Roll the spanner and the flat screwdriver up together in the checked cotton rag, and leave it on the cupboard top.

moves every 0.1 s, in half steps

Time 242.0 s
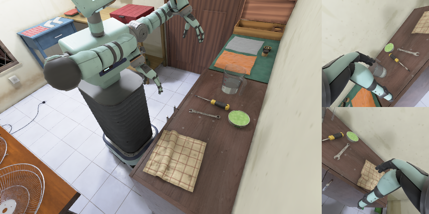C547 R476618392500600500576500435081t513490603i518589604m503590605e421560344 L529598459500600500424500565081t513510603i518411604m503411605e509583543

R497498499 L496496501
B502495504
B506484515
L495496493 B511470528
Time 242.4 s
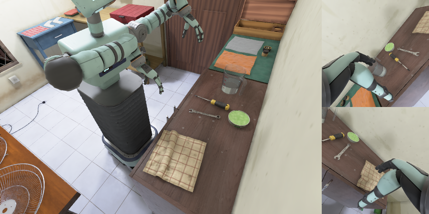C547 R477618391499600499578500438081t513490603i518589604m503590605e422561341 L528598460500600499422500563081t513510603i518411604m503411605e506583542

R492498490 B516458539
B519452545
B519452546
B516457540
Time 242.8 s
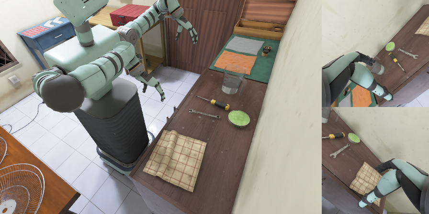C547 R478619378500600501586500449081t513490603i518589604m503590605e431561324 L519597453500600501414500552081t513510603i518411604m503411605e488582534

B512467531
B507481518
hold
hold
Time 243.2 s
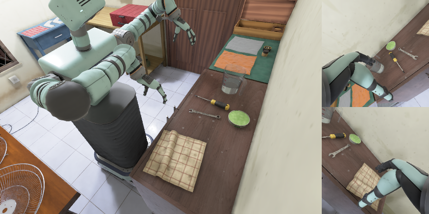C547 R479618376500600500588500453081t513490603i518589604m503590605e436560318 L517598452500600500412500547081t513510603i518411604m503411605e479584530

hold
hold
hold
hold
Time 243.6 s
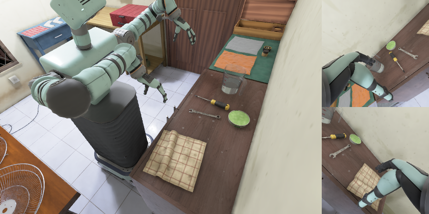C547 R479618376500600500588500453081t513490603i518589604m503590605e436560317 L517598453500600500412500548081t513510603i518411604m503411605e480583530

hold
hold
hold
Li499500500m500504500
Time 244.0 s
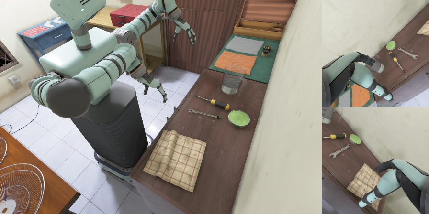C547 R479618377500600500588500453081t513490603i518589604m503590605e436560318 L517598453500600500412500548081t513510603i518411604m503411605e480583530

Li498500500m500524497
Li496500500m501545480
Li496500500m501546466
Lm501529462
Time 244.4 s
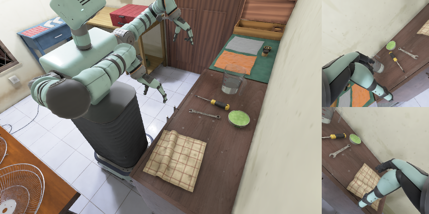C547 R479618376500600500588500453081t513490603i518589604m503590605e436560317 L517598453500600500412500548063t513510603i514411604m504458581e480583530

Lm500511478
hold
Lm501501495
R497498497t500502501i500498501m500498500 L497498497t500498501i500502501
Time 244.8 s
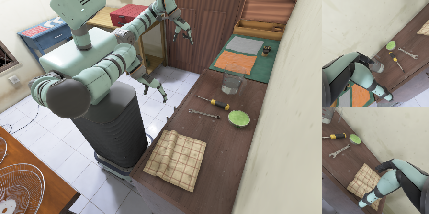C547 R479618376500600500588500453081t513490603i518589604m503590605e436560318 L517598453500600500412500548060t513510603i513412604m505464564e480583530

R493502488t500507501i500493501m500492500 L500506489500508500500t500493501i500507499
R490508474500498500500t500511501i500489501m500488500 L505518481500516500500t500490498i499512494m500500499
R483518451500494500500t500512500i500488500m500488500 L511538461500530500500t500488494i500512490
R474526428500492500500t500512500i500489500m500488500 L519558443500544500500i500511488
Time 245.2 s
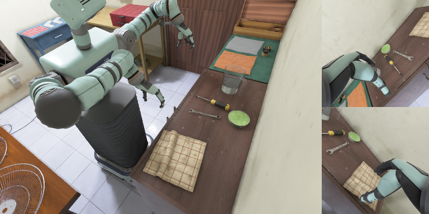C547 R477622368500600500589500455063t513502604i518576605m503577605e431562312 L520605446499600500422499562040t513498602i513427598m505464562e481582529

R472528423500494500500t500512500i500489500m500488500 L519562439499546498500i501510491e518474480
R474526428500494500500t500513500i500488500m500488500 L520558445499544498500t497502492i501510495e539518474
R475528430500494500500t500511500i500489500m500489500 L522558446497544499500i501509499
R475530424500492500500i500497499m500498499 L524566439497550499500t499501487i500505500
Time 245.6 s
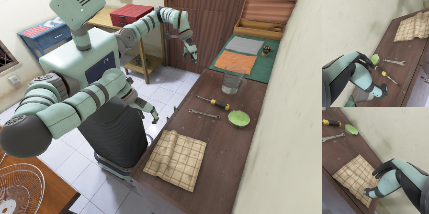C547 R472629352500600500592500460036t513515605i518563605m503563605e416569299 L525619434500600500448500585030t513494597i514439592m505464562e489587524

R472532417500492500500t500499500i500499500m500499500 L525572432500554500500t499494492i500503500
R470534411500492500500t500502500i500498500m500498500 L524574429500554500500t501489495
R468534412500492500500t501509498i500492499m500495499 L524572429499554498500t501489497
R468532412500492500500t500501500i500499500m500499500 L524572430499556498500t500499500i501504499m500500499
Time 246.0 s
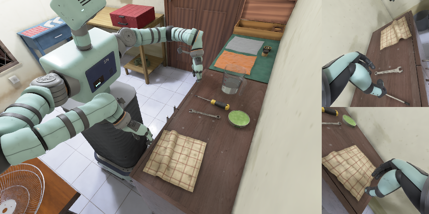C547 R466637332500600501594500466028t513520604i518559605m504561605e393574290 L531636418499600500488499599019t514484591i514440591m505464562e501609508

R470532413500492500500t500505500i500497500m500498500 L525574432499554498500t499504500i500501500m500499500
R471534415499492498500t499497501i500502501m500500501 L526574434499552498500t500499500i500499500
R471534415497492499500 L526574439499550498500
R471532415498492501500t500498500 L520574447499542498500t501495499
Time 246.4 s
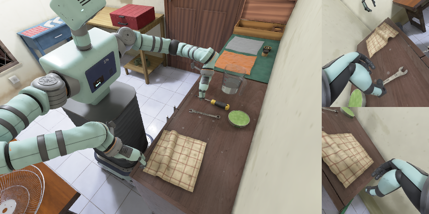C547 R460645312500600500596500472029t513519605i518560606m503561605e374576290 L537654403499600501528500596019t514484591i514440591m505463562e507622487

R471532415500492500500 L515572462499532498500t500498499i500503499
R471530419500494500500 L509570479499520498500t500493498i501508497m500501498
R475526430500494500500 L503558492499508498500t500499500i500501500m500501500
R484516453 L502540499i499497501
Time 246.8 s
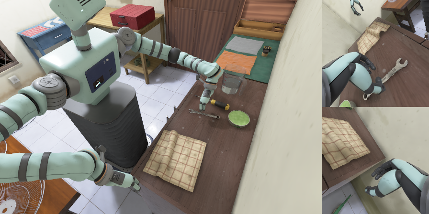C547 R454652295500600501597500477030t513518604i518560606m503561605e365576292 L539668398500600500541500591013t514479590i515444590m505464562e506629475

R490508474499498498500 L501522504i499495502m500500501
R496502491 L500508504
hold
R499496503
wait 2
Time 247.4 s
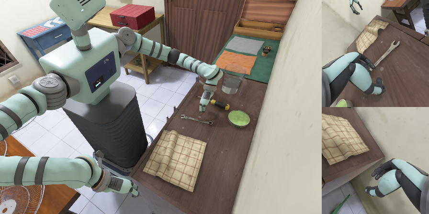C547 R453653293501600500598499478030t513518604i518560606m503561605e364576292 L539671398500600500540500592017t514481590i514440592m505464562e505630475

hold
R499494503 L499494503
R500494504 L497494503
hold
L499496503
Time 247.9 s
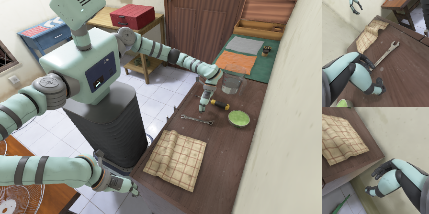C547 R453653293501600500598499478030t513518604i518560606m503561605e364576292 L539670399500600500540500592017t514481590i514440592m505464562e505630475

hold
hold
L495498498
L488498492
L476500482
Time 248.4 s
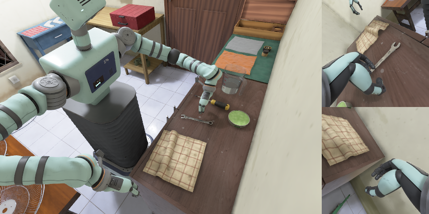C547 R453653293501600500598499478030t513518604i518560606m503561605e364576292 L537670397500600500540500592017t514481590i514440592m505464562e505630475

L466504473
L462506468
L461504466
L468502472e490516480
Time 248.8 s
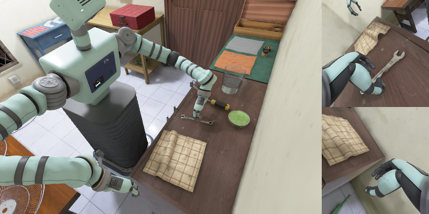C547 R453653293501600500598499478030t513518604i518560606m503561605e364576292 L529672390500600501540499592017t514481590i514440592m505464562e504633472

L478500483
L488500492
hold
hold
hold
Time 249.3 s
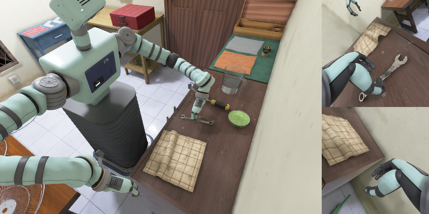C547 R453653293501600500598499478030t513518604i518560606m503561605e364576292 L527673388500600500540500592017t514481590i514440592m505464562e503635470

L499500503
L499504503
L499506503
L499506503
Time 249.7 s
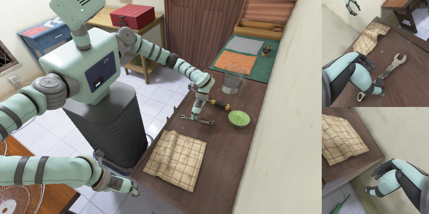C547 R453653293501600500598499478030t513518604i518560606m503561605e364576292 L527674388500600500540500592017t514481590i514440592m505464562e502635470

L499504503
L499504503
L498506501
L498506501
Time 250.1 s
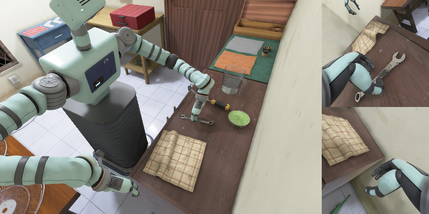C547 R453653293501600500598499478030t513518604i518560606m503561605e364576292 L527676387500600500540500592017t514481590i514440592m505464562e502636470

L499506503
L499506503
L499506503
L499506503
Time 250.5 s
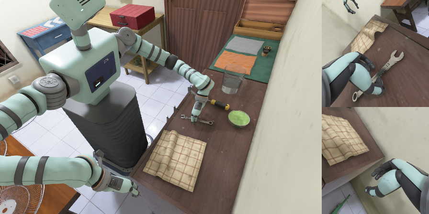C547 R453653293501600500598499478030t513518604i518560606m503561605e364576292 L527678388500600500540500592017t514481590i514440592m505464562e501637470

L501506502
L498506501
L498504501
L499506503
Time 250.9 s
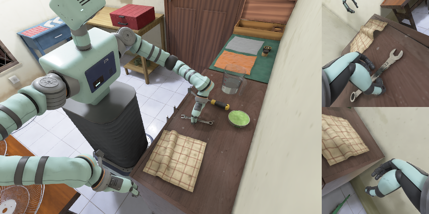C547 R453653293501600500598499478030t513518604i518560606m503561605e364576292 L527680387500600500540500592016t514481590i514441591m505464562e501637469

L499508503
L499496503
hold
hold
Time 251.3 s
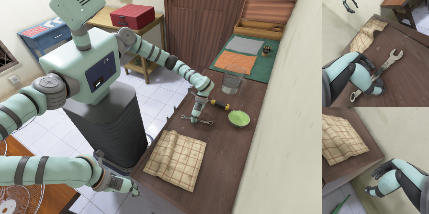C547 R453653293501600500598500478030t513518604i518560606m503561605e364576292 L527679387500600500540500592016t514481590i514440591m505464562e501637469

hold
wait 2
Lt501495500i501505500
hold
hold
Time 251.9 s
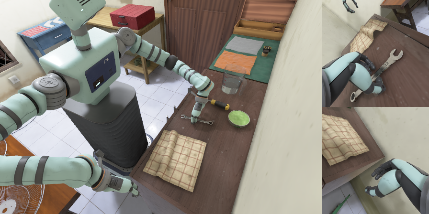C547 R453653293501600500598499478030t513518604i518560606m503561605e364576292 L527679387500600500540500592012t514478590i515444591m505464562e501637469

Li500504500
Lt500499500i500504500
Lt500498500i500504500
Lt500497500i500504500
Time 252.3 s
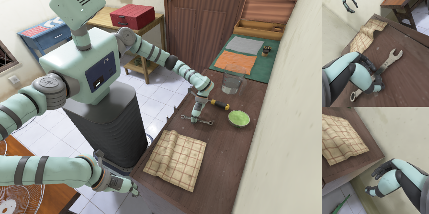C547 R453653293501600500598499478030t513518604i518560606m503561605e364576292 L527679387500600500540500592007t515476590i515448591m505464562e501637469

Lt500497500i500504500
Lt500497500i500504501
Lt500501500i500500501
Lt500499499i500502499m500500499
Lt501497498i501503498m500500497
hold
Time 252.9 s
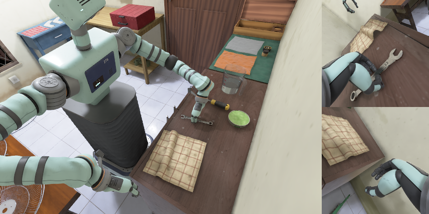C547 R453653293501600500598499478030t513518604i518560606m503561605e364576292 L527679387500600500540500592003t515474590i515451591m505464561e501637469

Lt501495498i501504498m500500497
Lt500496499m500500497
Li500504498
Lt500497499i500503499m500500497
L499496503
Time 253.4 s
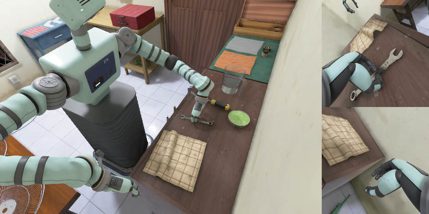C547 R453653293501600500598499478030t513518604i518560606m503561605e364576292 L527679388500600500540500592003t515473590i515451591m505464557e501637469

L499492503
L499484503
L499472503
L498452501500498500500t500496499i501504498m500499499
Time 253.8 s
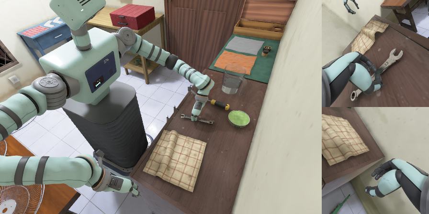C547 R453653293501600500598499478030t513518604i518560606m503561605e364576292 L527677388500600500540500592003t515473590i515451591m505464556e502636470

L497426499500496500500
L490424485500484500500
L476444460500464500500
L466468445498448501500t501495498i501504499m500500499
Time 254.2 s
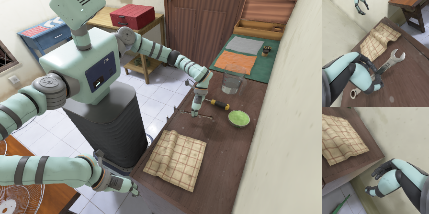C547 R453652293501600500598499478030t513518604i518560606m503561605e364576292 L525663383501600501526499596003t515473591i516453591m505463555e505631470

L463484439498442501500
L462496440498442501500e489516461
L462500440498440501500e485520450
L461500438500440500500
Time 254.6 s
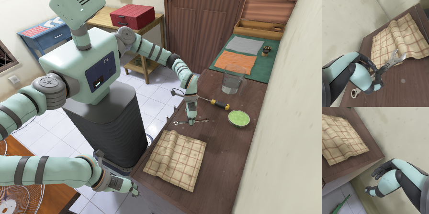C547 R453653293501600500598499478030t513518604i518560606m503561605e364576292 L517662369500600500482499598003t515473591i516453591m505463554e503633463

L463500437499442498500
L463500439499442498500t501494497i500504498m500499499
L462500440500440500500
L462500440500440500500
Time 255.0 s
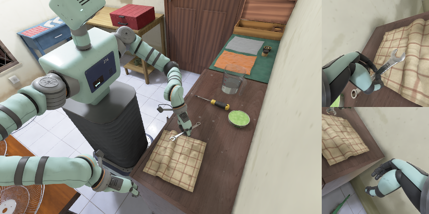C547 R453653293501600500598499478030t513518604i518560606m503561605e364576292 L509662355499600500440499580003t515473591i516453591m505462553e498635446

L462500440499440498500
L462508440499442498500
L462520442500442500500
L470534456501454497500
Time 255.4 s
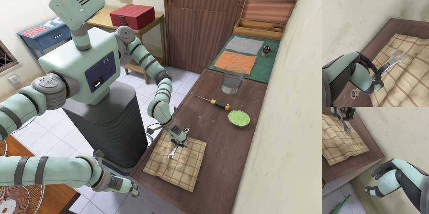C547 R453653293501600500598499478030t513518604i518560606m503561605e364576292 L501665341499600500411499546003t515473591i516453591m505462553e486636425

L482554477501476497500
L493556494500492500500
L499542503
L500524504
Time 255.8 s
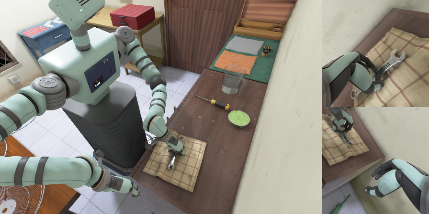C547 R453653293501600500598499478030t513518604i518560606m503561605e364576292 L499675337500600500407500536003t515473591i516453591m505462553e480637421

L500512504
L497504503
hold
hold
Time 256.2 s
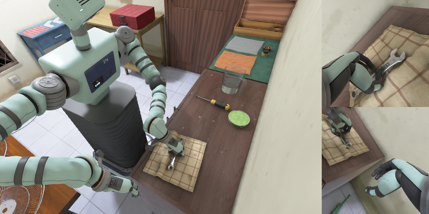C547 R453653293501600500598499478030t513518604i518560606m503561605e364576292 L499678337500600500407500536003t515473591i516453591m505462553e480638421

hold
Lt500495498i500503499m500501500
Lt500499499i500498500m500501504
Lt500504500i499492500m500502507
Lt500505499i499490500m500501506
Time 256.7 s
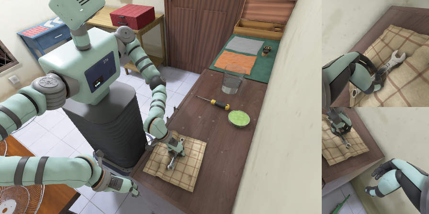C547 R453653293501600500598499478030t513518604i518560606m503561605e364576292 L499678337500600500407500536004t515473591i516451591m505463556e480638421

Lt499506500i498491501m500500505
Lt499503500i499496501m500500504
hold
hold
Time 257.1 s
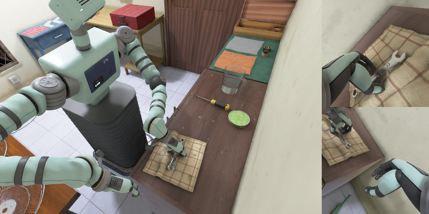C547 R453653293501600500598499478030t513518604i518560606m503561605e364576292 L499678337500600500407500536013t514478591i514443592m505464562e480638421

L499494503
L499488503
L499476503
L499464503
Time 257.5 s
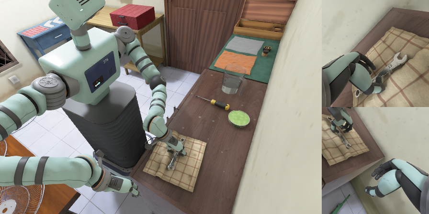C547 R453653293501600500598499478030t513518604i518560606m503561605e364576292 L499675337500600500407500536013t514478591i514443592m505464563e480637421

L499458503
L499458503e508486493
L499464503
L501474504
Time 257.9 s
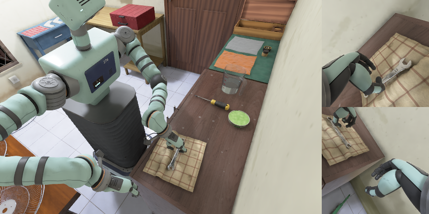C547 R453653293501600500598499478030t513518604i518560606m503561605e364576292 L499667337500600500407500536013t514478591i514443592m505464563e481635420

L499482503
hold
L499496503
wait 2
Li500499501
Lt501505507i500493508m499499510
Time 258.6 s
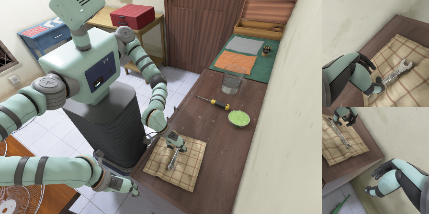C547 R453653293501600500598499478030t513518604i518560606m503561605e364576292 L499666337500600500407500536013t514479591i514442593m505464563e481635420

Lt501517513i501481513m499492527
Lt501524513i502474511m498468540
Lt501527506i503478504m499449532
Lt498518500i502489500m499454516
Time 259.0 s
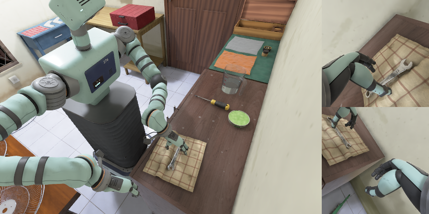C547 R453653293501600500598499478030t513518604i518560606m503561605e364576292 L499666337500600500407500536061t515501605i516416606m504438603e481635420

Li502494499
Lm500490499
hold
hold
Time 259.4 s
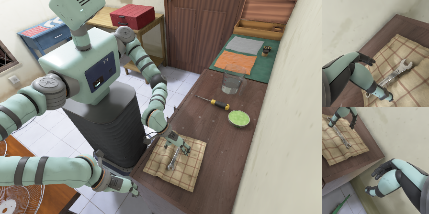C547 R453653293501600500598499478030t513518604i518560606m503561605e364576292 L499666337500600500407500536081t513510603i517412605m503411605e481635420

L510494513500494500500t500489501i500506500m500506500
L522494528500486500500t500483501i500511500m500512500
L538492549500476500500t500484501i500512500m500513500
L556488566499468498500t500493500i500511500m500512500
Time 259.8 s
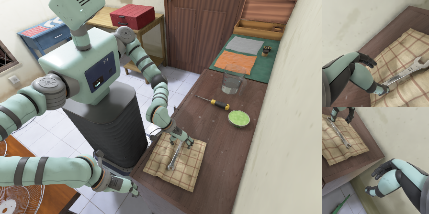C547 R453653293501600500598499478030t513518604i518560606m503561605e364576292 L504665343500600500403500526062t513496604i517422605m504421605e482637423

L564488576499464498500t500496500i500506500m500505500e516518535
L568488581500462500500i500504500m500505500
L568488581502462499500t500493500i500503500m500501500
L568488581502462499500t500499500i500501500m500502500
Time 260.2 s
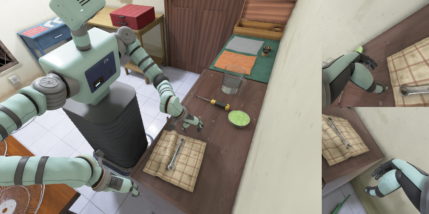C547 R453653293501600500598499478030t513518604i518560606m503561605e364576292 L521663362500600500400500495049t513491604i517429605m504428605e484642431

L568488581500462500500m500502500e509508524
L568490581502460499500e512502521
L568488581502460499500m500501500e513500516
L568488581502462499500e515498516
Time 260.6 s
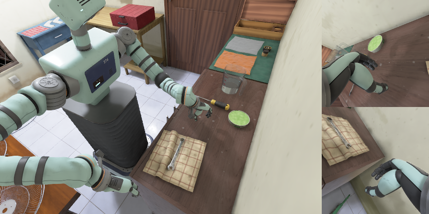C547 R453653293501600500598499478030t513518604i518560606m503561605e364576292 L536661380500600500406499466050t513492604i517429605m504429605e486644436

L568488581502462499500e517492515
L567488579500460500500e520486514
L568486581499460498500e525482514
L568488581501462497500e529478514
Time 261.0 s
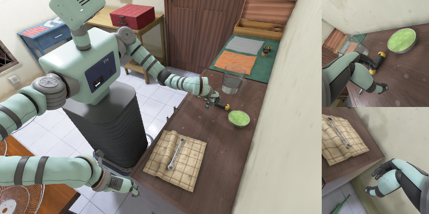C547 R453653293501600500598499478030t513518604i518560606m503561605e364576292 L551659397500600499421499439050t513492604i517429605m504429605e490642439

L565494578502464499500e532474516
L560500571500466500500e533472517
L548520557499472498500
L530536538501482497500
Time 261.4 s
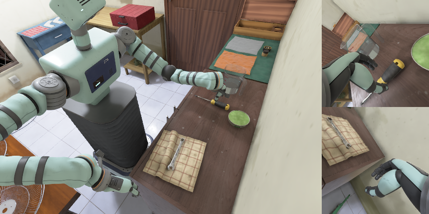C547 R453653293501600500598499478030t513518604i518560606m503561605e364576292 L563662411500600500437500422050t513492604i517429605m504429605e496637443

L512534521
L501522508
L498510501
hold
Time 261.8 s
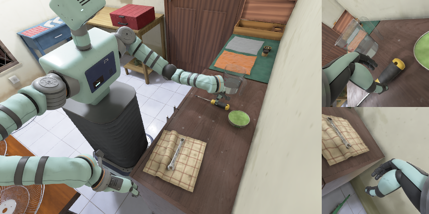C547 R453653293501600500598499478030t513518604i518560606m503561605e364576292 L564667412500600500438500421050t513492604i517429605m504429605e497637445

hold
L500502504
L500508504
L500514504
L498518505500498500500
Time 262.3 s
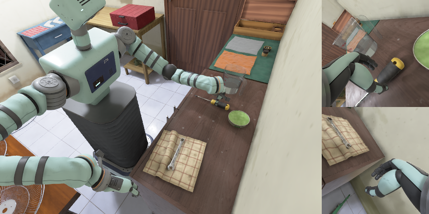C547 R453653293501600500598499478030t513518604i518560606m503561605e364576292 L565669412500600500438500422050t513492604i517429605m504429605e497638446

L497518503
L498518501
L499512503
L499506503
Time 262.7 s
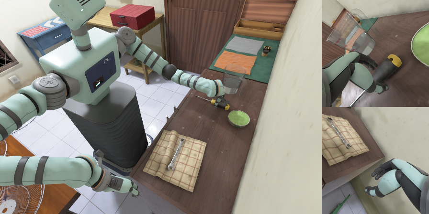C547 R453653293501600500598499478030t513518604i518560606m503561605e364576292 L565673412500600500439500421050t513492604i517429605m504429605e496638446

hold
hold
hold
Lt500493500i500506500m500505500
L497498503t500488500i500512500m500511500
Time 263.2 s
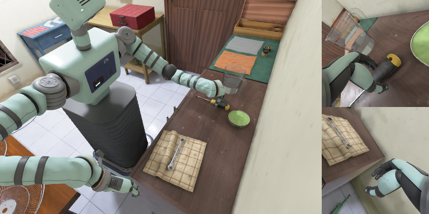C547 R453653293501600500598499478030t513518604i518560606m503561605e364576292 L565674412500600500439500421045t513489604i517432605m504432605e496638446

Lt500488500i500512500m500512500
Lt500489500i500511500m500512500
Lt500497500i500502500m500501500
Lt501486497i500509498m500502499
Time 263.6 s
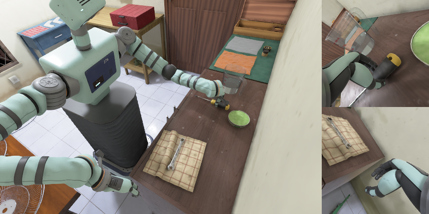C547 R453653293501600500598499478030t513518604i518560606m503561605e364576292 L565674412500600500439500421028t513481605i517441606m504442605e496638446

Lt502474491i500516494m500505497
Lt503470488i500520493m500508497
Lt503469488i499523492m500510497
L499496503m500511497
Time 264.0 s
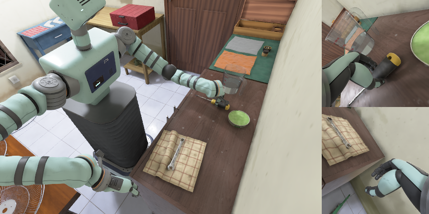C547 R453653293501600500598499478030t513518604i518560606m503561605e364576292 L565674412500600500439500421024t512478604i517441605m503442605e496639446

Lt504471488
Lt504472489i500522493m501509497
Lt504474490i501519494m501508497
L499494503t503478492i501517495m501507497
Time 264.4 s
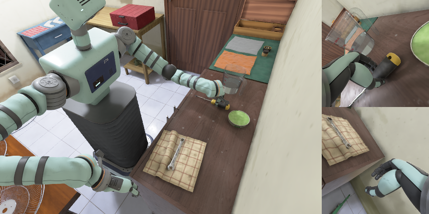C547 R453653293501600500598499478030t513518604i518560606m503561605e364576292 L565674412500600500439500421024t513478604i518441605m504443605e496638446

L499492503t502480493i500516495m500506498
L499484503t502481494i499515496
L497476503t502482494m500505498
L496458500500502500500t502482495i499514496e507490497
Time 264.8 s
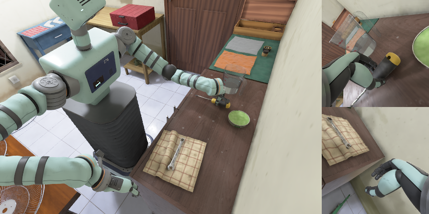C547 R453653293501600500598499478030t513518604i518560606m503561605e364576292 L564670412500600500439500421024t513479604i518441606m504443605e496638446

L494434496
L480432482500510500500
L459452454500522500500t502480494i499515495
L442476434500530500500
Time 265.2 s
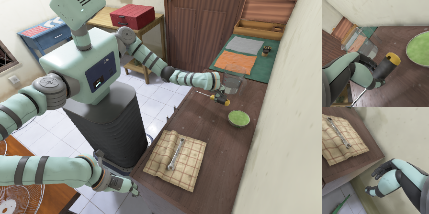C547 R453653293501600500598499478030t513518604i518560606m503561605e364576292 L558659405501600500430500429024t513479604i518442605m504443605e495639442

L436490428501534502500t502478493i499516495m500506498e476514477
L435498427501534502500t503477492i499517495e479510480
L435500427500534500500t503476492m500507498e479508480
L435500427498534501500e481506479
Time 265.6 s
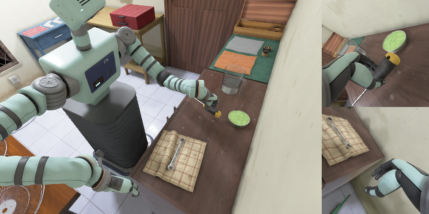C547 R453653293501600500598499478030t513518604i518560606m503561605e364576292 L544659388501600500413501450024t513479604i517441605m503443605e489642437

L434498425499536503500t503477492i500518494e486500480
L434498425501536502500e489496478
L435498427500534500500e491492478
L435498427498534501500t502478493i499517495m500506498
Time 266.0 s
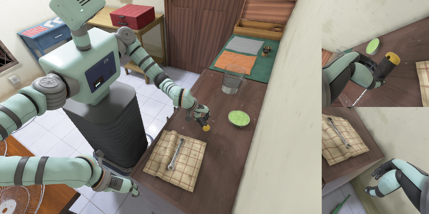C547 R453653293501600500598499478030t513518604i518560606m503561605e364576292 L530659370501600501403501475024t513479604i518441605m503443605e485642432

L438498428498534501500
L437498426498536501500
L435498427498536501500t502480493i500516495e499476470
L435498427498534501500e498472468
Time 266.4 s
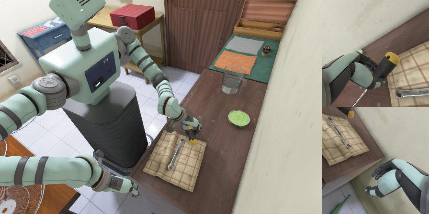C547 R453653293501600500598499478030t513518604i518560606m503561605e364576292 L517659355501600500400501499024t513479604i517441605m503443605e484639426

L437498426499534503500t502481494m501505498e494470464
L437496426499536503500t502480494e494466462
L435496427498536501500e503452463
L438502430498534501500t502479493m500506497e509438462
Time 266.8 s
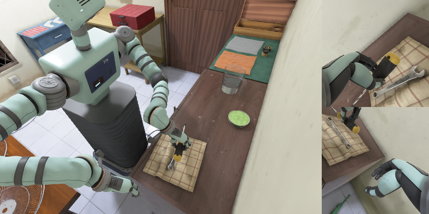C547 R453653293501600500598499478030t513518604i518560606m503561605e364576292 L503660338500600500403500526024t513479604i518442605m504443605e483631418

L442508434498532501500e504434462
L457522450498524501500e500446468
L477542475498512501500t502478493i499517495m500506498e498468479
L493546492498506501500t502477492e498484488
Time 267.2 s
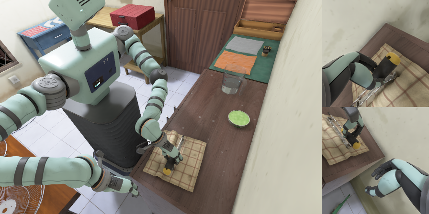C547 R453653293501600500598499478030t513518604i518560606m503561605e364576292 L493668326501600500410501543024t513479604i518442605m504443605e483620411

L500532500e498492494
L501518502e498494494
L500508504e498494494
L500500504e499494496
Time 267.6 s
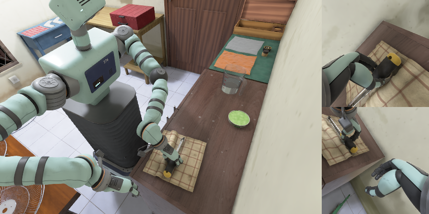C547 R453652293501600500598499478030t513518604i518560606m503561605e364576292 L493672326501600500410501544024t513479604i518441605m504443605e483619411

hold
Lt503478493
hold
hold
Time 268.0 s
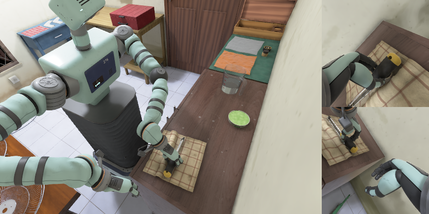C547 R453653293501600500598499478030t513518604i518560606m503561605e364576292 L494672326500600500410500544024t513479604i518441605m504443605e483618411

L499498503t501489497i499509498m500503499
Lt499500500i500500501m500501500
Lt500501500i500499500m500499500
Lt500501500i500499500m500498500
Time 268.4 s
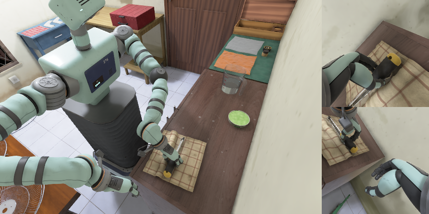C547 R453653293501600500598499478030t513518604i518560606m503561605e364576292 L494673326500600500410500544027t513481604i518440606m504442605e483618411

Lt500501500i500498499m500497500
Lt500502500i500497500m500497500
Lt500508500i500493500m500493500
Lt500507500i500495500
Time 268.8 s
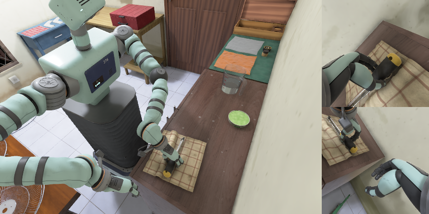C547 R453653293501600500598499478030t513518604i518560606m503561605e364576292 L494673326500600500410500544033t513483604i518436606m504438605e483619411

hold
Lt500502500
hold
hold
R500498506 L499490503
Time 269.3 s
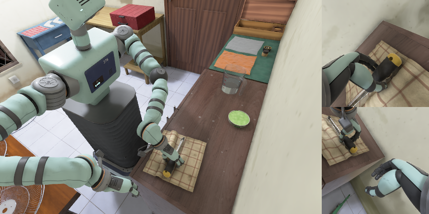C547 R453653293501600500598499478030t513518604i518560606m503561605e364576292 L494673326500600500410500544042t513488604i518433606m504434605e483618411

R502498510 L499480503
R507500517 L498466511
R510504526 L496450523
R516508541500498500500 L492454546500504500500
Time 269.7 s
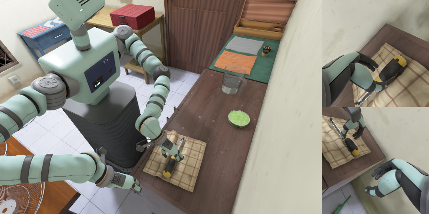C547 R455654297501600500598499478030t513518604i518560606m503561605e366577291 L493665329501600500410501544042t513488604i518433606m504434605e486617413

R524514555500496500500 L487474576500506500500
R530518568500492500500 L484492596501508502500e555518571
R535520579500490500500 L483498601501508502500e550514575
R534524583500488500500 L483500599503508501500
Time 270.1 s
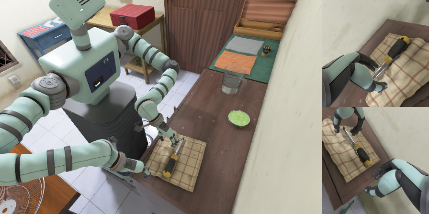C547 R462659313500600500599500484030t513518604i518560606m503561605e376582289 L489663349500600499413501550042t513488604i518433606m504434605e498620428

R534528581499488498500 L482502597503508501500
R527534565499490498500 L485514583502506499500
R519544542500492500500 L490534557502504499500
R509544522 L493540531503502501500
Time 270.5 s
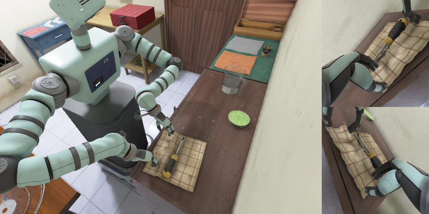C547 R468667324500600500600500491030t513518604i518560606m503561605e388591288 L487667364501600499415501553042t513488604i518433606m504434605e503625442

R501530508 L496530512
R499514503 L498516505
hold
hold
hold
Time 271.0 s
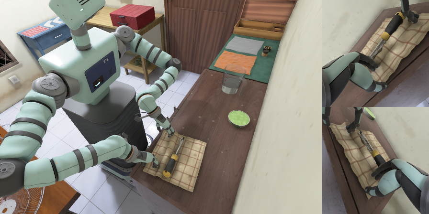C547 R468671325501600500600500491030t513518604i518560606m503561605e390595288 L486672365500600500415500553042t513488604i518433606m504434605e502627444

R499500503 L501502502t500494500i500505500m500505500
R499506503 L500506500
R499510503 L498510501i500505500m500505500
R501512502 L499512503t500496500m500501500
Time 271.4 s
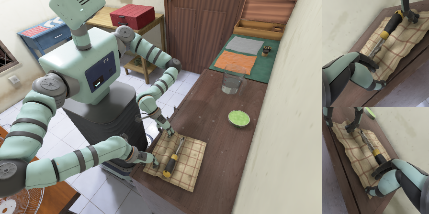C547 R468673325501600500600499491030t513518604i518560606m503561605e390596288 L486674365500600500415500553033t513483604i518438606m504438605e502628444

R499510503 L499510503t501489498i499508498m500503499
R499508503 L499508503t500499500i500502500m500501500
L499504503i500499500
R498500501 L499502503
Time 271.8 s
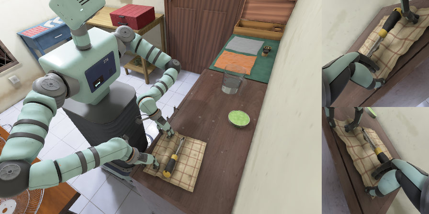C547 R468676325501600500600499491030t513518604i518560606m503561605e391597288 L486676365500600500415500553025t513479604i518442605m504440605e501629444

hold
Li500496501
R501500502 Lt500501500m499499501
Li500496501
Rt500503500i500496500m500497500 Lt500498501i500500501m500502501
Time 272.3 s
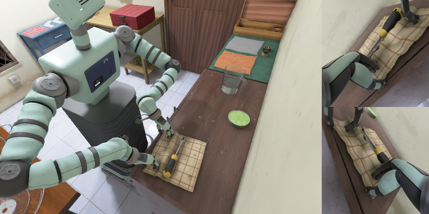C547 R468676325501600500600499491030t513518604i518560606m504561605e391598288 L486676365501600500416501554029t513481604i517441605m503439605e501629444

R503498501t500505500i500494500m500495500 L501502502t500496500i500504500m500504500
R504498500i500494500m500495500 L504502500t500495500i500505500m500505500
R505500502t500504500i500493500m500495500 L504502500t500494500i500506500m500505500
R503500503t500504500i500493500m500495500 L503502501m500505500
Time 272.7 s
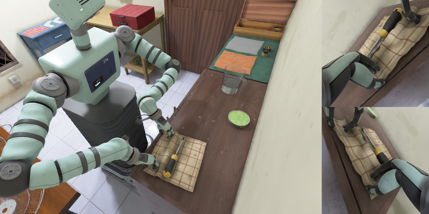C547 R469676325501600500600499491020t513523604i518554606m504555605e391598288 L487676364500600500416500553022t513480605i517445605m503444605e502629444

R503498503t500504500i500493500m500495500 L504502500t500494500i500505500m500505500
R504500500t500504500i500493499m500495500 L506504500t500492499i500506500m500505500
R506500500t500504500i500493499m500495500 L508504499t500490499i500506500m500505500
R507500502t500504500i500494500m500495500 L508504499t500489499i500506500m500505500
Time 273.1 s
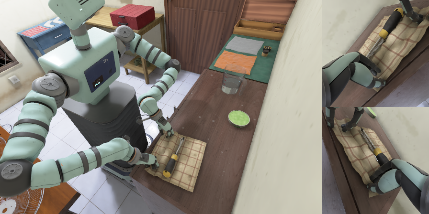C547 R470676325501600500600499491010t513527604i518547606m504550605e392598288 L487676364500600500416500554019t513481606i517450606m503449605e502629444

R507498502t500504500i500495500m500495500 L508504499t500487499i500506500m500505500
Rt500505500i500495499m500495500 L506504500t500489499i500506500m500505500
R503498501t500505500i500495498m500495500 L504504500t500489499i501506499m500505500
Rt500506500m500495500 Lt500489499i500506498m500505500
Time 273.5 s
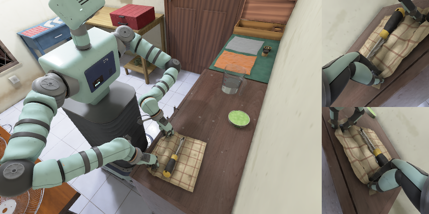C547 R471676325501600500600499491000t513530605i518542605m504544605e393598288 L489676363499600500416499554003t512473606i518458605m503456605e502628444

Rt500507500m500495500 Lt500489499m500505500
Rt500510497i499495498m500497498 Lt501488498i500502499m500505499
Rt502523490i498486494m501493496 Lt501486496i499504498m500503498
Rt504534482i496478488m501489493 Lt503474490i498513494m501506496
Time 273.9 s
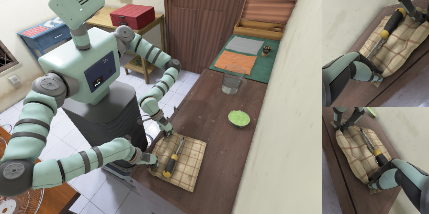C547 R471676325501600500600499491000t513532606i518542605m504541605e393598288 L489675363500600500416500554000t512469606i518459605m503459606e502628444

Rt505536480i497476487m501488493 Lt505464482i497521489m501510494
Lt506462478i497523487m501511493
R501494502 L501500502500500500500
R501484502500502504500 L501490502501500502500t506463479
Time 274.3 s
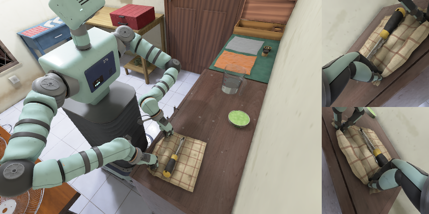C547 R471675325500600500600500491000t513532605i518541605m503539604e393598288 L489676363500600500416499554000t511467606i518459605m503459605e502628444

R503466501501504508500 L503472501504500505500
R506446500502506512500e518454502 L506452500506500510500e515464490
R515438494502510516500 L514440497508500514500m501511494e517456489
R532440488502512521500 L526440490510500515500
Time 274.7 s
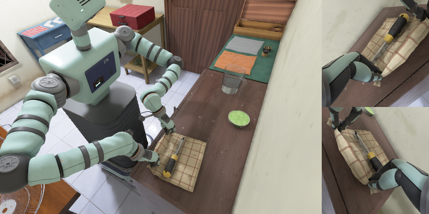C547 R473666324491600502599509486000t513532605i518541605m503539604e396589289 L490667363492600505416491553000t511467605i518459605m503459605e505622442

R547450482502512523500 L538450483511500517500
R555464476504512522500 L550462479511500517500
R561480474505512524500 L555478476512500519500
R563496474505512524500 L556496474513500523500
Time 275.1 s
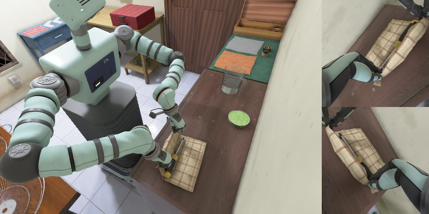C547 R484658319474596507594527478000t513532605i518541605m503539604e409584293 L501659358478597514418474552000t511466605i518459605m504459605e506615438

R559512475506514526500 L553514475516500524500
R548526479508516527500 L540532482516500524500
R533528485506514521500 L526534490512500521500
R517520493503510514500 L513526495508500514500
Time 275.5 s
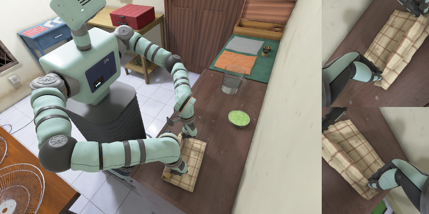C547 R494662314458589515585545471000t513532605i518541605m503539604e424589300 L509664354462589524424455548000t511466605i518459605m504459605e501615429

R504508499501504508500 L503514501505500507500
hold
R499498503
L499498503
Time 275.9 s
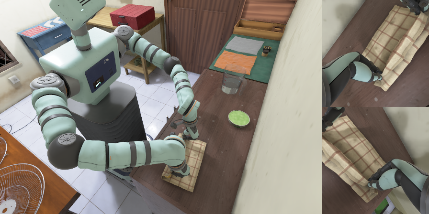C547 R495664314454587518581550470000t513532605i518541605m503539604e427590301 L510667354458587527427450546000t511466605i518459605m504459605e500615427

hold
hold
hold
Rt504532483i497480489m501493495 Lt506468483i497519490m501509495
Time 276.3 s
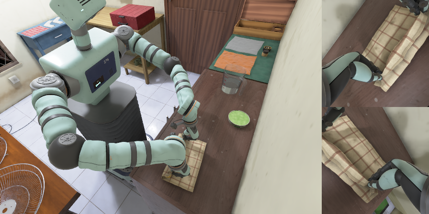C547 R495665314454587518581549469000t513532605i518541605m503539604e427590301 L510667353458587527427450546000t511466605i518459605m504459605e500615427

Rt502515493i499498498m500505499 Lt504486493i499503498m500497498
Rt500493499i500514501m500517502 Lt502508499i500487501m500486500
Rt500485500i500517501m500520502 Lt502516499i500481501m501482500
Rt500481500i500519499m500518500 Lt503519500i499481500m502482500
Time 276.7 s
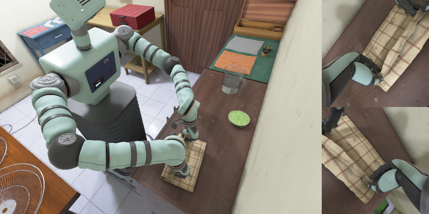C547 R495665313454587518581549469016t513526605i518554606m503555606e427590301 L510667353458587527427450546016t512474604i518447606m503445605e500615427

Rt500487500i500511499m500509499 Lt501513500i500488499m501490500
Rt500495500i500504499 Lt500505500i500495499m501496500
Li500499500m500500501
R501494502i500499500 L501494502
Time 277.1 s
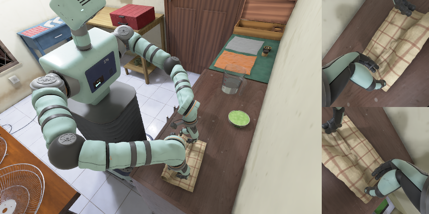C547 R495665313454587518581549469031t513517605i518561605m503561605e427590301 L510667353458587527427450546031t513483604i518439605m504439605e500615427

R506490498t500501500 L506488500
R515484494500500496500 L514480497499500498500
R526478490498498488500 L524472491495500493500
R531480486493496481500 L532474488490500487500
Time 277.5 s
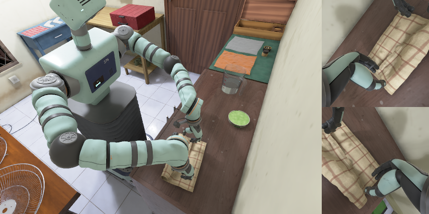C547 R500662311459590516584544470030t513518605i518561605m503561605e428589302 L515663351461589525425454547031t513483604i517439605m504439606e500613426

R527490485490492474500 L534486489485500478500
R521498488490492469500 L531496492482500470500
R518502491490492468500 L528500494481500469500
R516506492490492468500 L526504494480500471500
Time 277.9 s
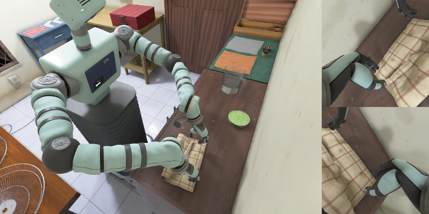C547 R506662308480598507594521473030t513518605i518561605m503561605e424591299 L523663348481597513418477552031t513483604i517439605m504439606e502613429

R516510492490492468500 L525508492480500471500
R516518492491492471500 L523520493483500472500
R514532492493494477500 L521532492486502480500
R510534494496496484500 L516536496490502487500
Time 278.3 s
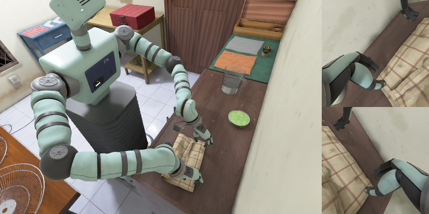C547 R510668305499600501597501477030t513518605i518561605m503561605e420596297 L529669346499600501416498554031t513483604i517439605m504439606e502618433

R506526498 L508526499
R503512501 L501514502
R499502503
hold
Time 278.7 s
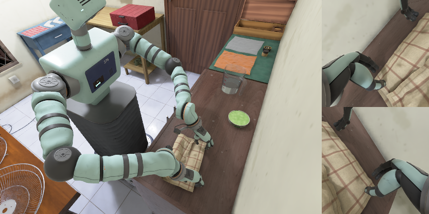C547 R511671305501600500597500478030t513518605i518561605m503561605e420599297 L529672346500600500416500554031t513483604i517439605m504439606e501620433

hold
hold
R499500503 L499500503
R499504503 L499506503
R499510503 L499510503
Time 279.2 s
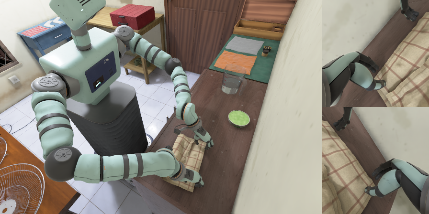C547 R511672305500600500597500478030t513518605i518561605m503561605e420600298 L529673346500600500416500554031t513483604i517439605m504439606e501620433

R499512503 L499512503
R499510503 L499510503
R498508505 L497506503
R498504505 L497504503
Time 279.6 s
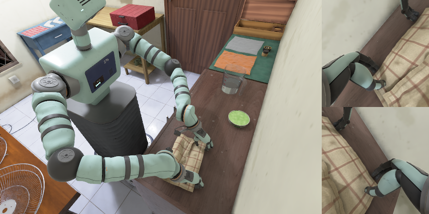C547 R511675305500600500597500477030t513518605i518561605m503561605e421602298 L529676346500600500416500554031t513483604i517439605m504439605e500622433

R499500503
hold
L499504503t500500501
Li500501500
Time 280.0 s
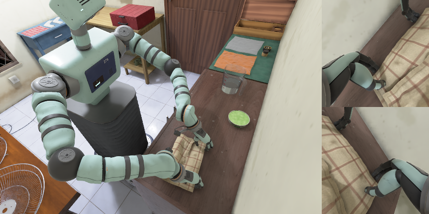C547 R511676305501600500597500478030t513518605i518561605m503561605e421602298 L530676346500600500416500554031t512482604i517439605m504439605e500622432

Lm500501500
Rt500503500i500498500m500498500 Lt500497500i500503500m500503500
R496498501t500505500i500496500m500496500 L498504505t500494500i500505500m500506500
R494498502 L496504506i500505500
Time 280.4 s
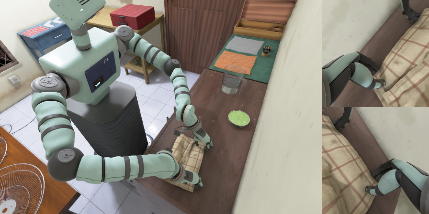C547 R511676305501600500597500478027t513520605i518559605m503559605e421602298 L529676346500600500416500554027t512481605i517441605m504442605e500622432

R495496504t500505500i500496500m500496500 L494504507t500494500i500505500m500505500
R495498504t499504500i500496500m500496500 L494504507t501494500i500505500m500506500
R495498504t499504500i500496500m500496500 L496504506t501494500i500505500
R495498504t500504500i500496500m500496500 L496504506t500494500i500506500m500506500
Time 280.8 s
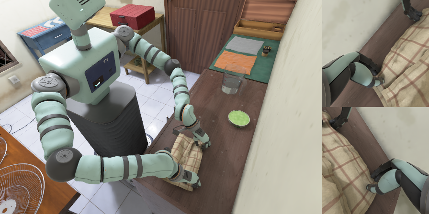C547 R510676305501600500597499478016t513525605i518554605m503554605e420602298 L528676346500600500416500554014t512475605i517448606m504449606e500622433

R494498502t500504500i500496500m500496500 L496504506t500494500i500506500m500506500
R493498503t500505500i500496500m500496500 L496504506t500493500i500506500m500506500
R493498503t500505500i500496500m500496500 L496504506t501493500i500506500m500506500
Rt500504500i500495500m500496500 L496504506t501493499i500506499m500506499
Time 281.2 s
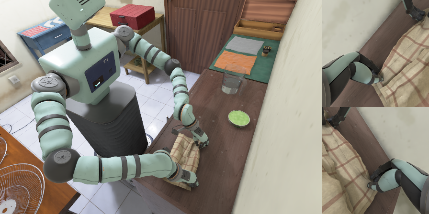C547 R508676306501600500597499478006t513531605i518550605m503549605e419602297 L527675347500600500416500554002t512470605i517455606m504456606e501622434

Rt500505500i500495500m500496500 Lt501492499i500507498m500506499
R499498503t500505500i500495500m500496500 Lt501492499i500506498m500506499
Rt500505500i500494500m500496500 Lt500497499
R498498501t500506499i500494499m500495500 Lm500504499
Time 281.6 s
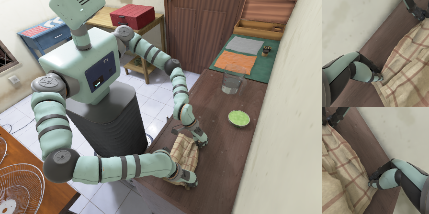C547 R508676306501600500597499478000t513534605i518545606m503545605e419602297 L527675347500600500416500554000t512469606i518457605m503459606e501622434

Rt500507499i500493498m500495500 Lt501489497i499504499m500503498
Ri499493498m500495500 Lt502476491i499511495m501507496
Rt500503499i499498499 Lt504465483i498518490m501510493
Rt501516494i498489496m501495497 Lt505462479i497521488m501512492
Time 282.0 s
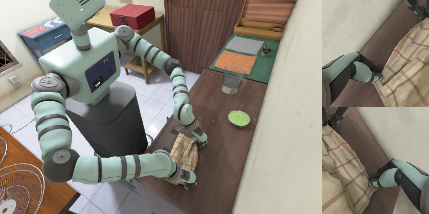C547 R508675306501600500597499478000t513534606i518543606m503541606e418602297 L527676347500600500416500554000t513467606i519457606m504460606e501623434

R499496503499500498500t503529487i497481491m501491495 L499500503
R495486504499498496500t505538480i497476487m501489493 L496490506497498497500
R490470506500496494500t505532482i497479488 L488474509495498493500
R480452510498494488500t505530482m501490494 L479452512493500488500e514490520
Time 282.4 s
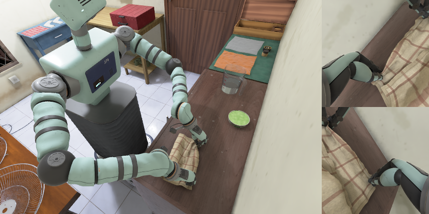C547 R507671306505600500598495480000t511542604i518539604m503540605e416600295 L525672348504600498416504554000t512467605i518457606m503460605e502623436

R468442517496494484500 L469442519490500485500e516488526
R459444520497492482500 L457444523489500483500
R453454523496492480500 L448456527488500481500
R444470526496490478500t502494501i500503501m501502501 L441472529488500479500
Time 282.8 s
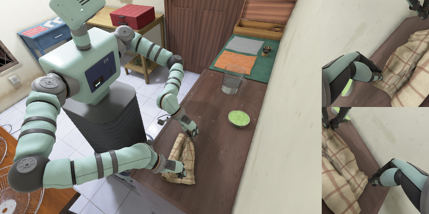C547 R498661310520598497597480486000t511543603i518539604m503539604e403596290 L516661352518598488418521552000t512467605i518457606m503460605e505622443

R444484528498490479500e428528487 L444488528488500479500
R457498527499490481500e430572497 L456506524489500483500
R464508523499490481500t501502499i500497499m500500499e423624513 L462514519490500485500
R464512518499492481500m499500500e417652534 L466518517489500483500
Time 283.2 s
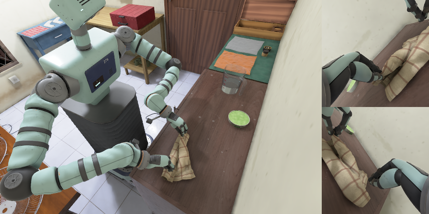C547 R489660316534594498594466494000t511540603i519542605m503540605e386611290 L507663357531593480422537550000t512467605i518457606m503460605e503629447

R459518511498492479500t500499500i500499500m499501501e415652557 L468522517490500485500
R459522510498492477500t500496500i500501500m499502501e421618561 L470526516493500488500
R469518508498496484500t500495500e448568542 L477522513495500491500
R482510505501498491500t500496500e473532523 L486512508496500495500
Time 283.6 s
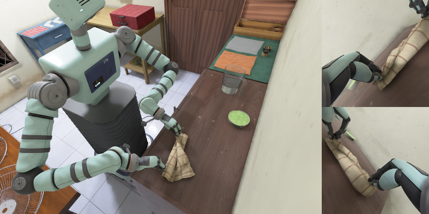C547 R482664317547589499589453498000t511539603i519540605m502541605e370635300 L501668359539588475425547548000t512466605i518457606m503460605e499636449

R493506505t500499500i501501501m500501501e489512511 L495504504
R499502503499500498500t500501500
R499498503
Rt500500499 L499498503
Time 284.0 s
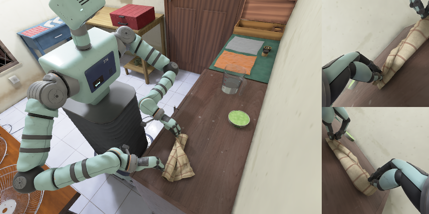C547 R482664317548588499588452498000t511540602i520541605m502541605e368636301 L501668359539588475425547548000t512466605i518457606m503460605e499636449

hold
R501494502501500502500t499498500i501501500m499502500
R504488500500500506500t499490501i501509502m499509501
R515480501500500511500t499481502i502517503m499517502
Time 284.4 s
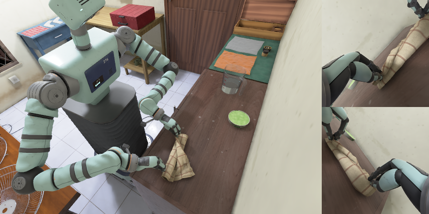C547 R482663317545589500589455498000t511535602i521546606m502546606e369635300 L501668359539588475425547548000t512466605i518457606m503460605e499636449

R533472502499498520500t499478501i501519502m499517501
R548474501500496528500t500484501i501514500m500513500e585436460
R562486500501494530500t501492500i499507498m501507499e603426467
R571494500499494530500i498502498e613430482
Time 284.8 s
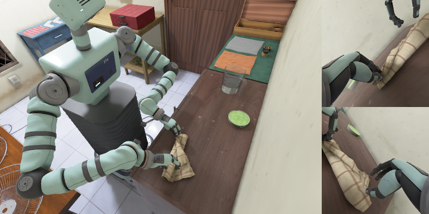C547 R494660317526597501597474501032t511517603i521561606m502561606e387623293 L501668359539588475425547548000t512466605i518457606m503460605e499636449

R574498502499494530500t501500500i497500499m501501499e614436496
R571504505500494528500e609446509
R562514506499496524500t501501501m501499500e598458520
R549526505498498518500e578472525
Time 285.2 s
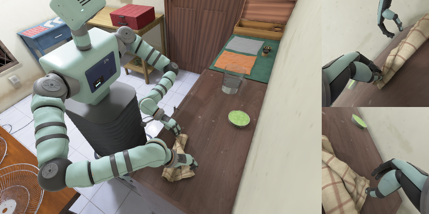C547 R508664317505600501600495505032t511517604i519561606m503561606e410611295 L501668359539588475425547548000t512466605i518457606m503460605e499636449

R532534505498498511500t502501501i499499500m501499500e556488523
R517532504498500507500e536498516
R505522502e519502510
R501512502e508502505
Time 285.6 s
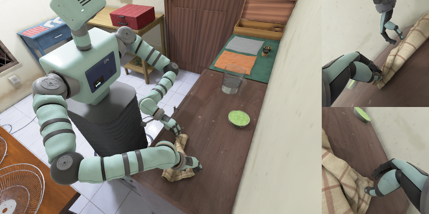C547 R511671317500600500600500505030t513518605i518560606m503561605e418609298 L501668359539588475425547548000t512466605i518457606m503460605e499637449

hold
hold
hold
hold
R499502503
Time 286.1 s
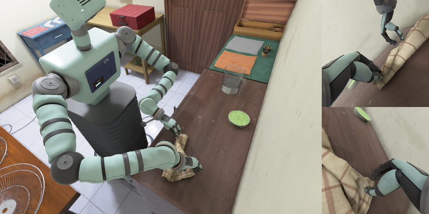C547 R511671318500600500600500505030t513518605i518560606m503561605e419609298 L501668359539588475425547548000t512466605i518457606m503460605e499636449

R499506503e506498504
R498512501e508496503
R498516501e508500505
R499514503e508502505
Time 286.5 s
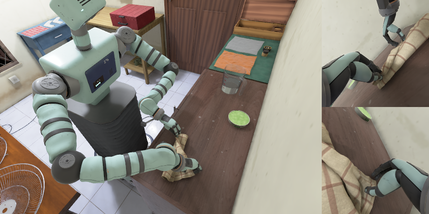C547 R511675317500600501600500505030t513518605i518560606m503561605e420608299 L501668359539588475425547548000t512466605i518457606m503460605e499636449

R499508503e508500505
R497504503e508498503
R497502503e508498503
Re505500502
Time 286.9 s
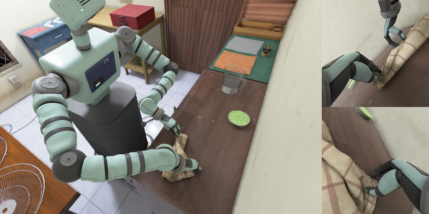C547 R511676318501600500600499505030t512518604i518560606m503561605e421607299 L501668359539588475425547548000t512466605i518457606m503460605e499636449

R498504501i500500499
hold
hold
R496502501t500502500i500498500m500497500
R494502502t500505500i500496500m500495500
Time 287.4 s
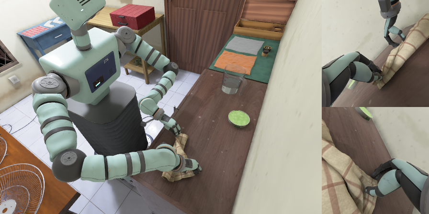C547 R511676318500600500600500505029t513519604i518560605m503560605e421607299 L501668359539588475425547548000t512466605i518457606m503460605e499636449

R492502501m500495500
R492502501i500496500m500495500
R492502501t500504500i500496500m500495500
R492502501t500504500m500495500
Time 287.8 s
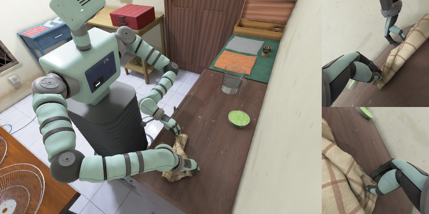C547 R510676318500600500600500505019t512523604i518555605m503554605e420607298 L501668359539588475425547548000t512466605i518457606m503460605e499636449

R492502501i500496500m500495500
R492502501t500503500i500496500m500495500
R492502501t500503500i500496500m500495500
R492502501t500503500i500496500m500495500
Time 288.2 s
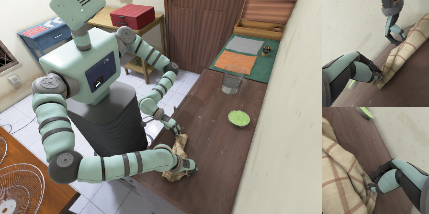C547 R509676318501600500600499505009t512528604i518550605m503548605e419606298 L501668359539588475425547548000t512466605i518457606m503460605e499636449

Rt500503500i500496500m500495500
Rt500503500i500496500m500495500
Rt500503500i500496500m500495500
Rt500504500i500495500m500495500
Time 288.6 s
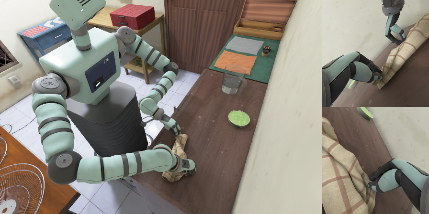C547 R509676317501600500600499505002t513530604i518546605m503542605e418606297 L501668359539588475425547548000t512466605i518457606m503460605e499636449

Ri500495500m500495500
Rt500505500i500494499
Rt500501500i500494498
R494498500499500498500t501510497i499494498m500496498
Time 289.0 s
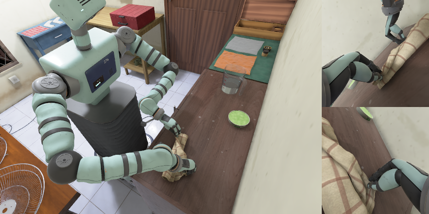C547 R509676318501600500600499505000t512530605i518543606m503540606e418606297 L501668360539588475425547548000t512466605i518457606m503460605e499636449

R489488498500500496500t502523491i498486494m501491495
R484472498501502491500t504534483i497479489m502487492
R480456497500502489500t505536481i497478488m502487492
R473450496499502487500i496478488
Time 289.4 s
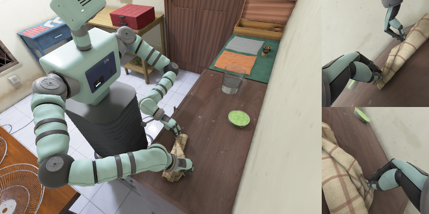C547 R506670317507600500600493505000t513532605i519541605m503538606e413604294 L501668359539588475425547548000t512466605i518457606m503460605e499637449

R468452495501502485500
R464458495502502484500
R457466495502502482500t505534481
R451476500501504480500
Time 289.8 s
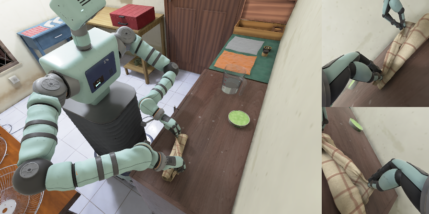C547 R498661315519598501598481503000t513532605i518540605m503538605e400602290 L501668359539588475425547548000t512466605i518457606m503460605e499636449

R446484504501504480500
R449498511500502477500e428540498
R451512517501500474500e416598515
R457520517501502476500e409648542
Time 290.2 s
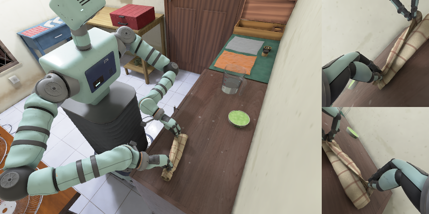C547 R488661317536593501593464501000t513532605i518540605m503538605e383613290 L501668359539588475425547548000t512466605i518457606m503460605e499636449

R462522508500504478500e418654564
R473516502498504484500e443608558
R483510500499504492500e470560539
R493504503
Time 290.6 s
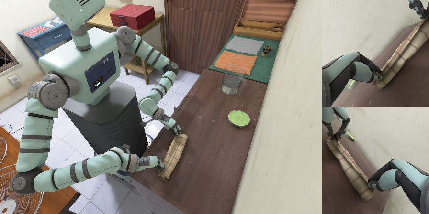C547 R482664317547588500588453499000t513532605i518540605m503538605e369636301 L501668359539588475425547548000t512466605i518457606m503460605e499636449

R497502503499502498500
hold
hold
Lt505465480m501511493
Rt503522489i499491495m500499497 Lt503477489i498511494m500501497
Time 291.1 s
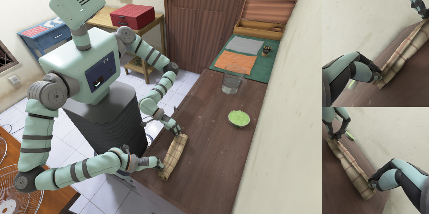C547 R482665317548588499588452498000t513532605i518540605m503538605e368637302 L501668359539588475425547548000t512466605i518457606m503460605e499636449

Rt500497498i500512501m500518501 Lt501504499i499490500m500487501
Rt500478500i500526501m500532502 Lt500523500i500473501m500472501
Rt500472501i498527501m500527501 Lt501528500i501477500m501474501
Rt500476501i499522500m501515499 Lt500525500i501480499
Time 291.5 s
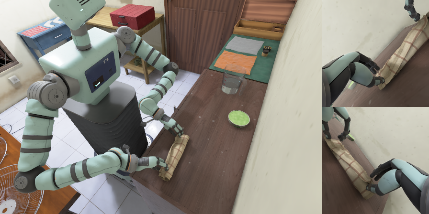C547 R482665317548588499588452498031t513518605i519560606m503563607e368637302 L501668359539588475425547548031t513481605i517436607m503438606e499636449

Rt500489500i498511499m501507498 Lt500512499i500493498m500491499
Ri498504499 Lt500504499i500497499
hold
Rt500501500
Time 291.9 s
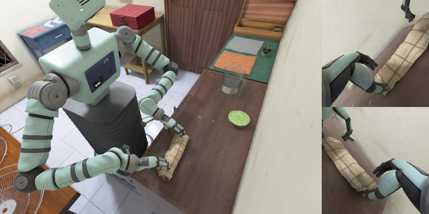C547 R482665317548588499588452498051t513507605i517571605m504570605e368637302 L501668359539588475425547548050t513492604i517429605m503429605e499636449

L499496503
R495492504501500502500 L493492505501500502500
R490486506500500504500 L488486509503500503500
R480476510499500509500 L482474514505500509500e503498501
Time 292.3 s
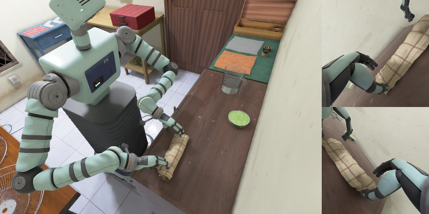C547 R480663318545589499589455498050t513508605i517571605m504570605e368636301 L499666360537590476424544548050t513492604i517429605m503429605e499637449

R471466507501500514500 L478462521507500512500e503498503
R466454496500500517500 L484446532510500513500e506496510
R466444485500498517500 L494434539510500513500e508494514
R469440480500498517500 L498432539509500512500e507494512
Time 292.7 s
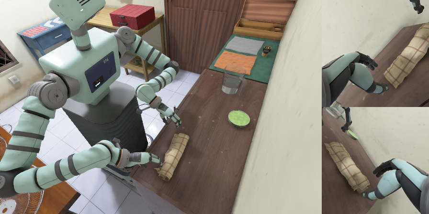C547 R473653316534594500594466499050t513508605i517571605m504570605e366622295 L496655367527594482421533551050t513492604i517429605m503429605e500636452

R471442479499500515500e494398472 L501436536509500512500e505496509
R479456485500500511500e495416481 L500452528505500509500e503498503
R486472491501500508500 L499468520504498505500e501498502
R492484497 L500484511e500498500
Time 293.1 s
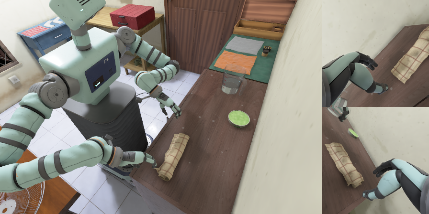C547 R468645313527596500596473498050t513508605i517571605m504570605e364605291 L496646373522597486419526552050t513492604i517429605m503429605e500636453

L500494504500500500500e500498500
hold
hold
hold
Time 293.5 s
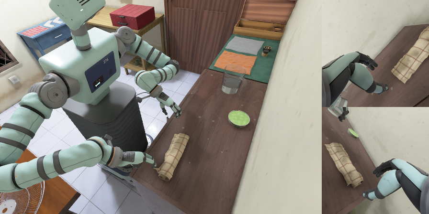C547 R468645313526596500596474498050t513508605i517571605m504570605e364604290 L496646373522597486419526552050t513492604i517429605m503429605e500636453

hold
hold
hold
hold
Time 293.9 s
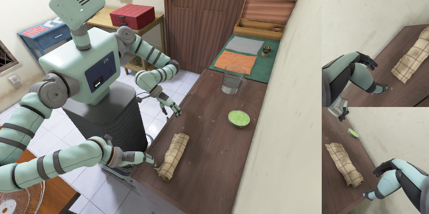C547 R468645313526596500596474498050t513508605i517571605m504570605e364604290 L496646373522597486419526552050t513492604i517429605m503429605e500636453

hold
hold
hold
hold
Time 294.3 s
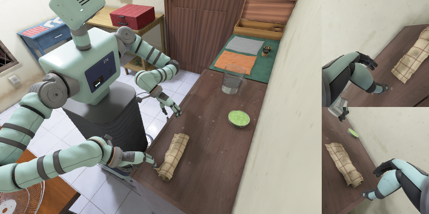C547 R468645313526596500596474498050t513508605i517571605m504570605e364604290 L496646373522597486419526552050t513492604i517429605m503429605e500636453

done
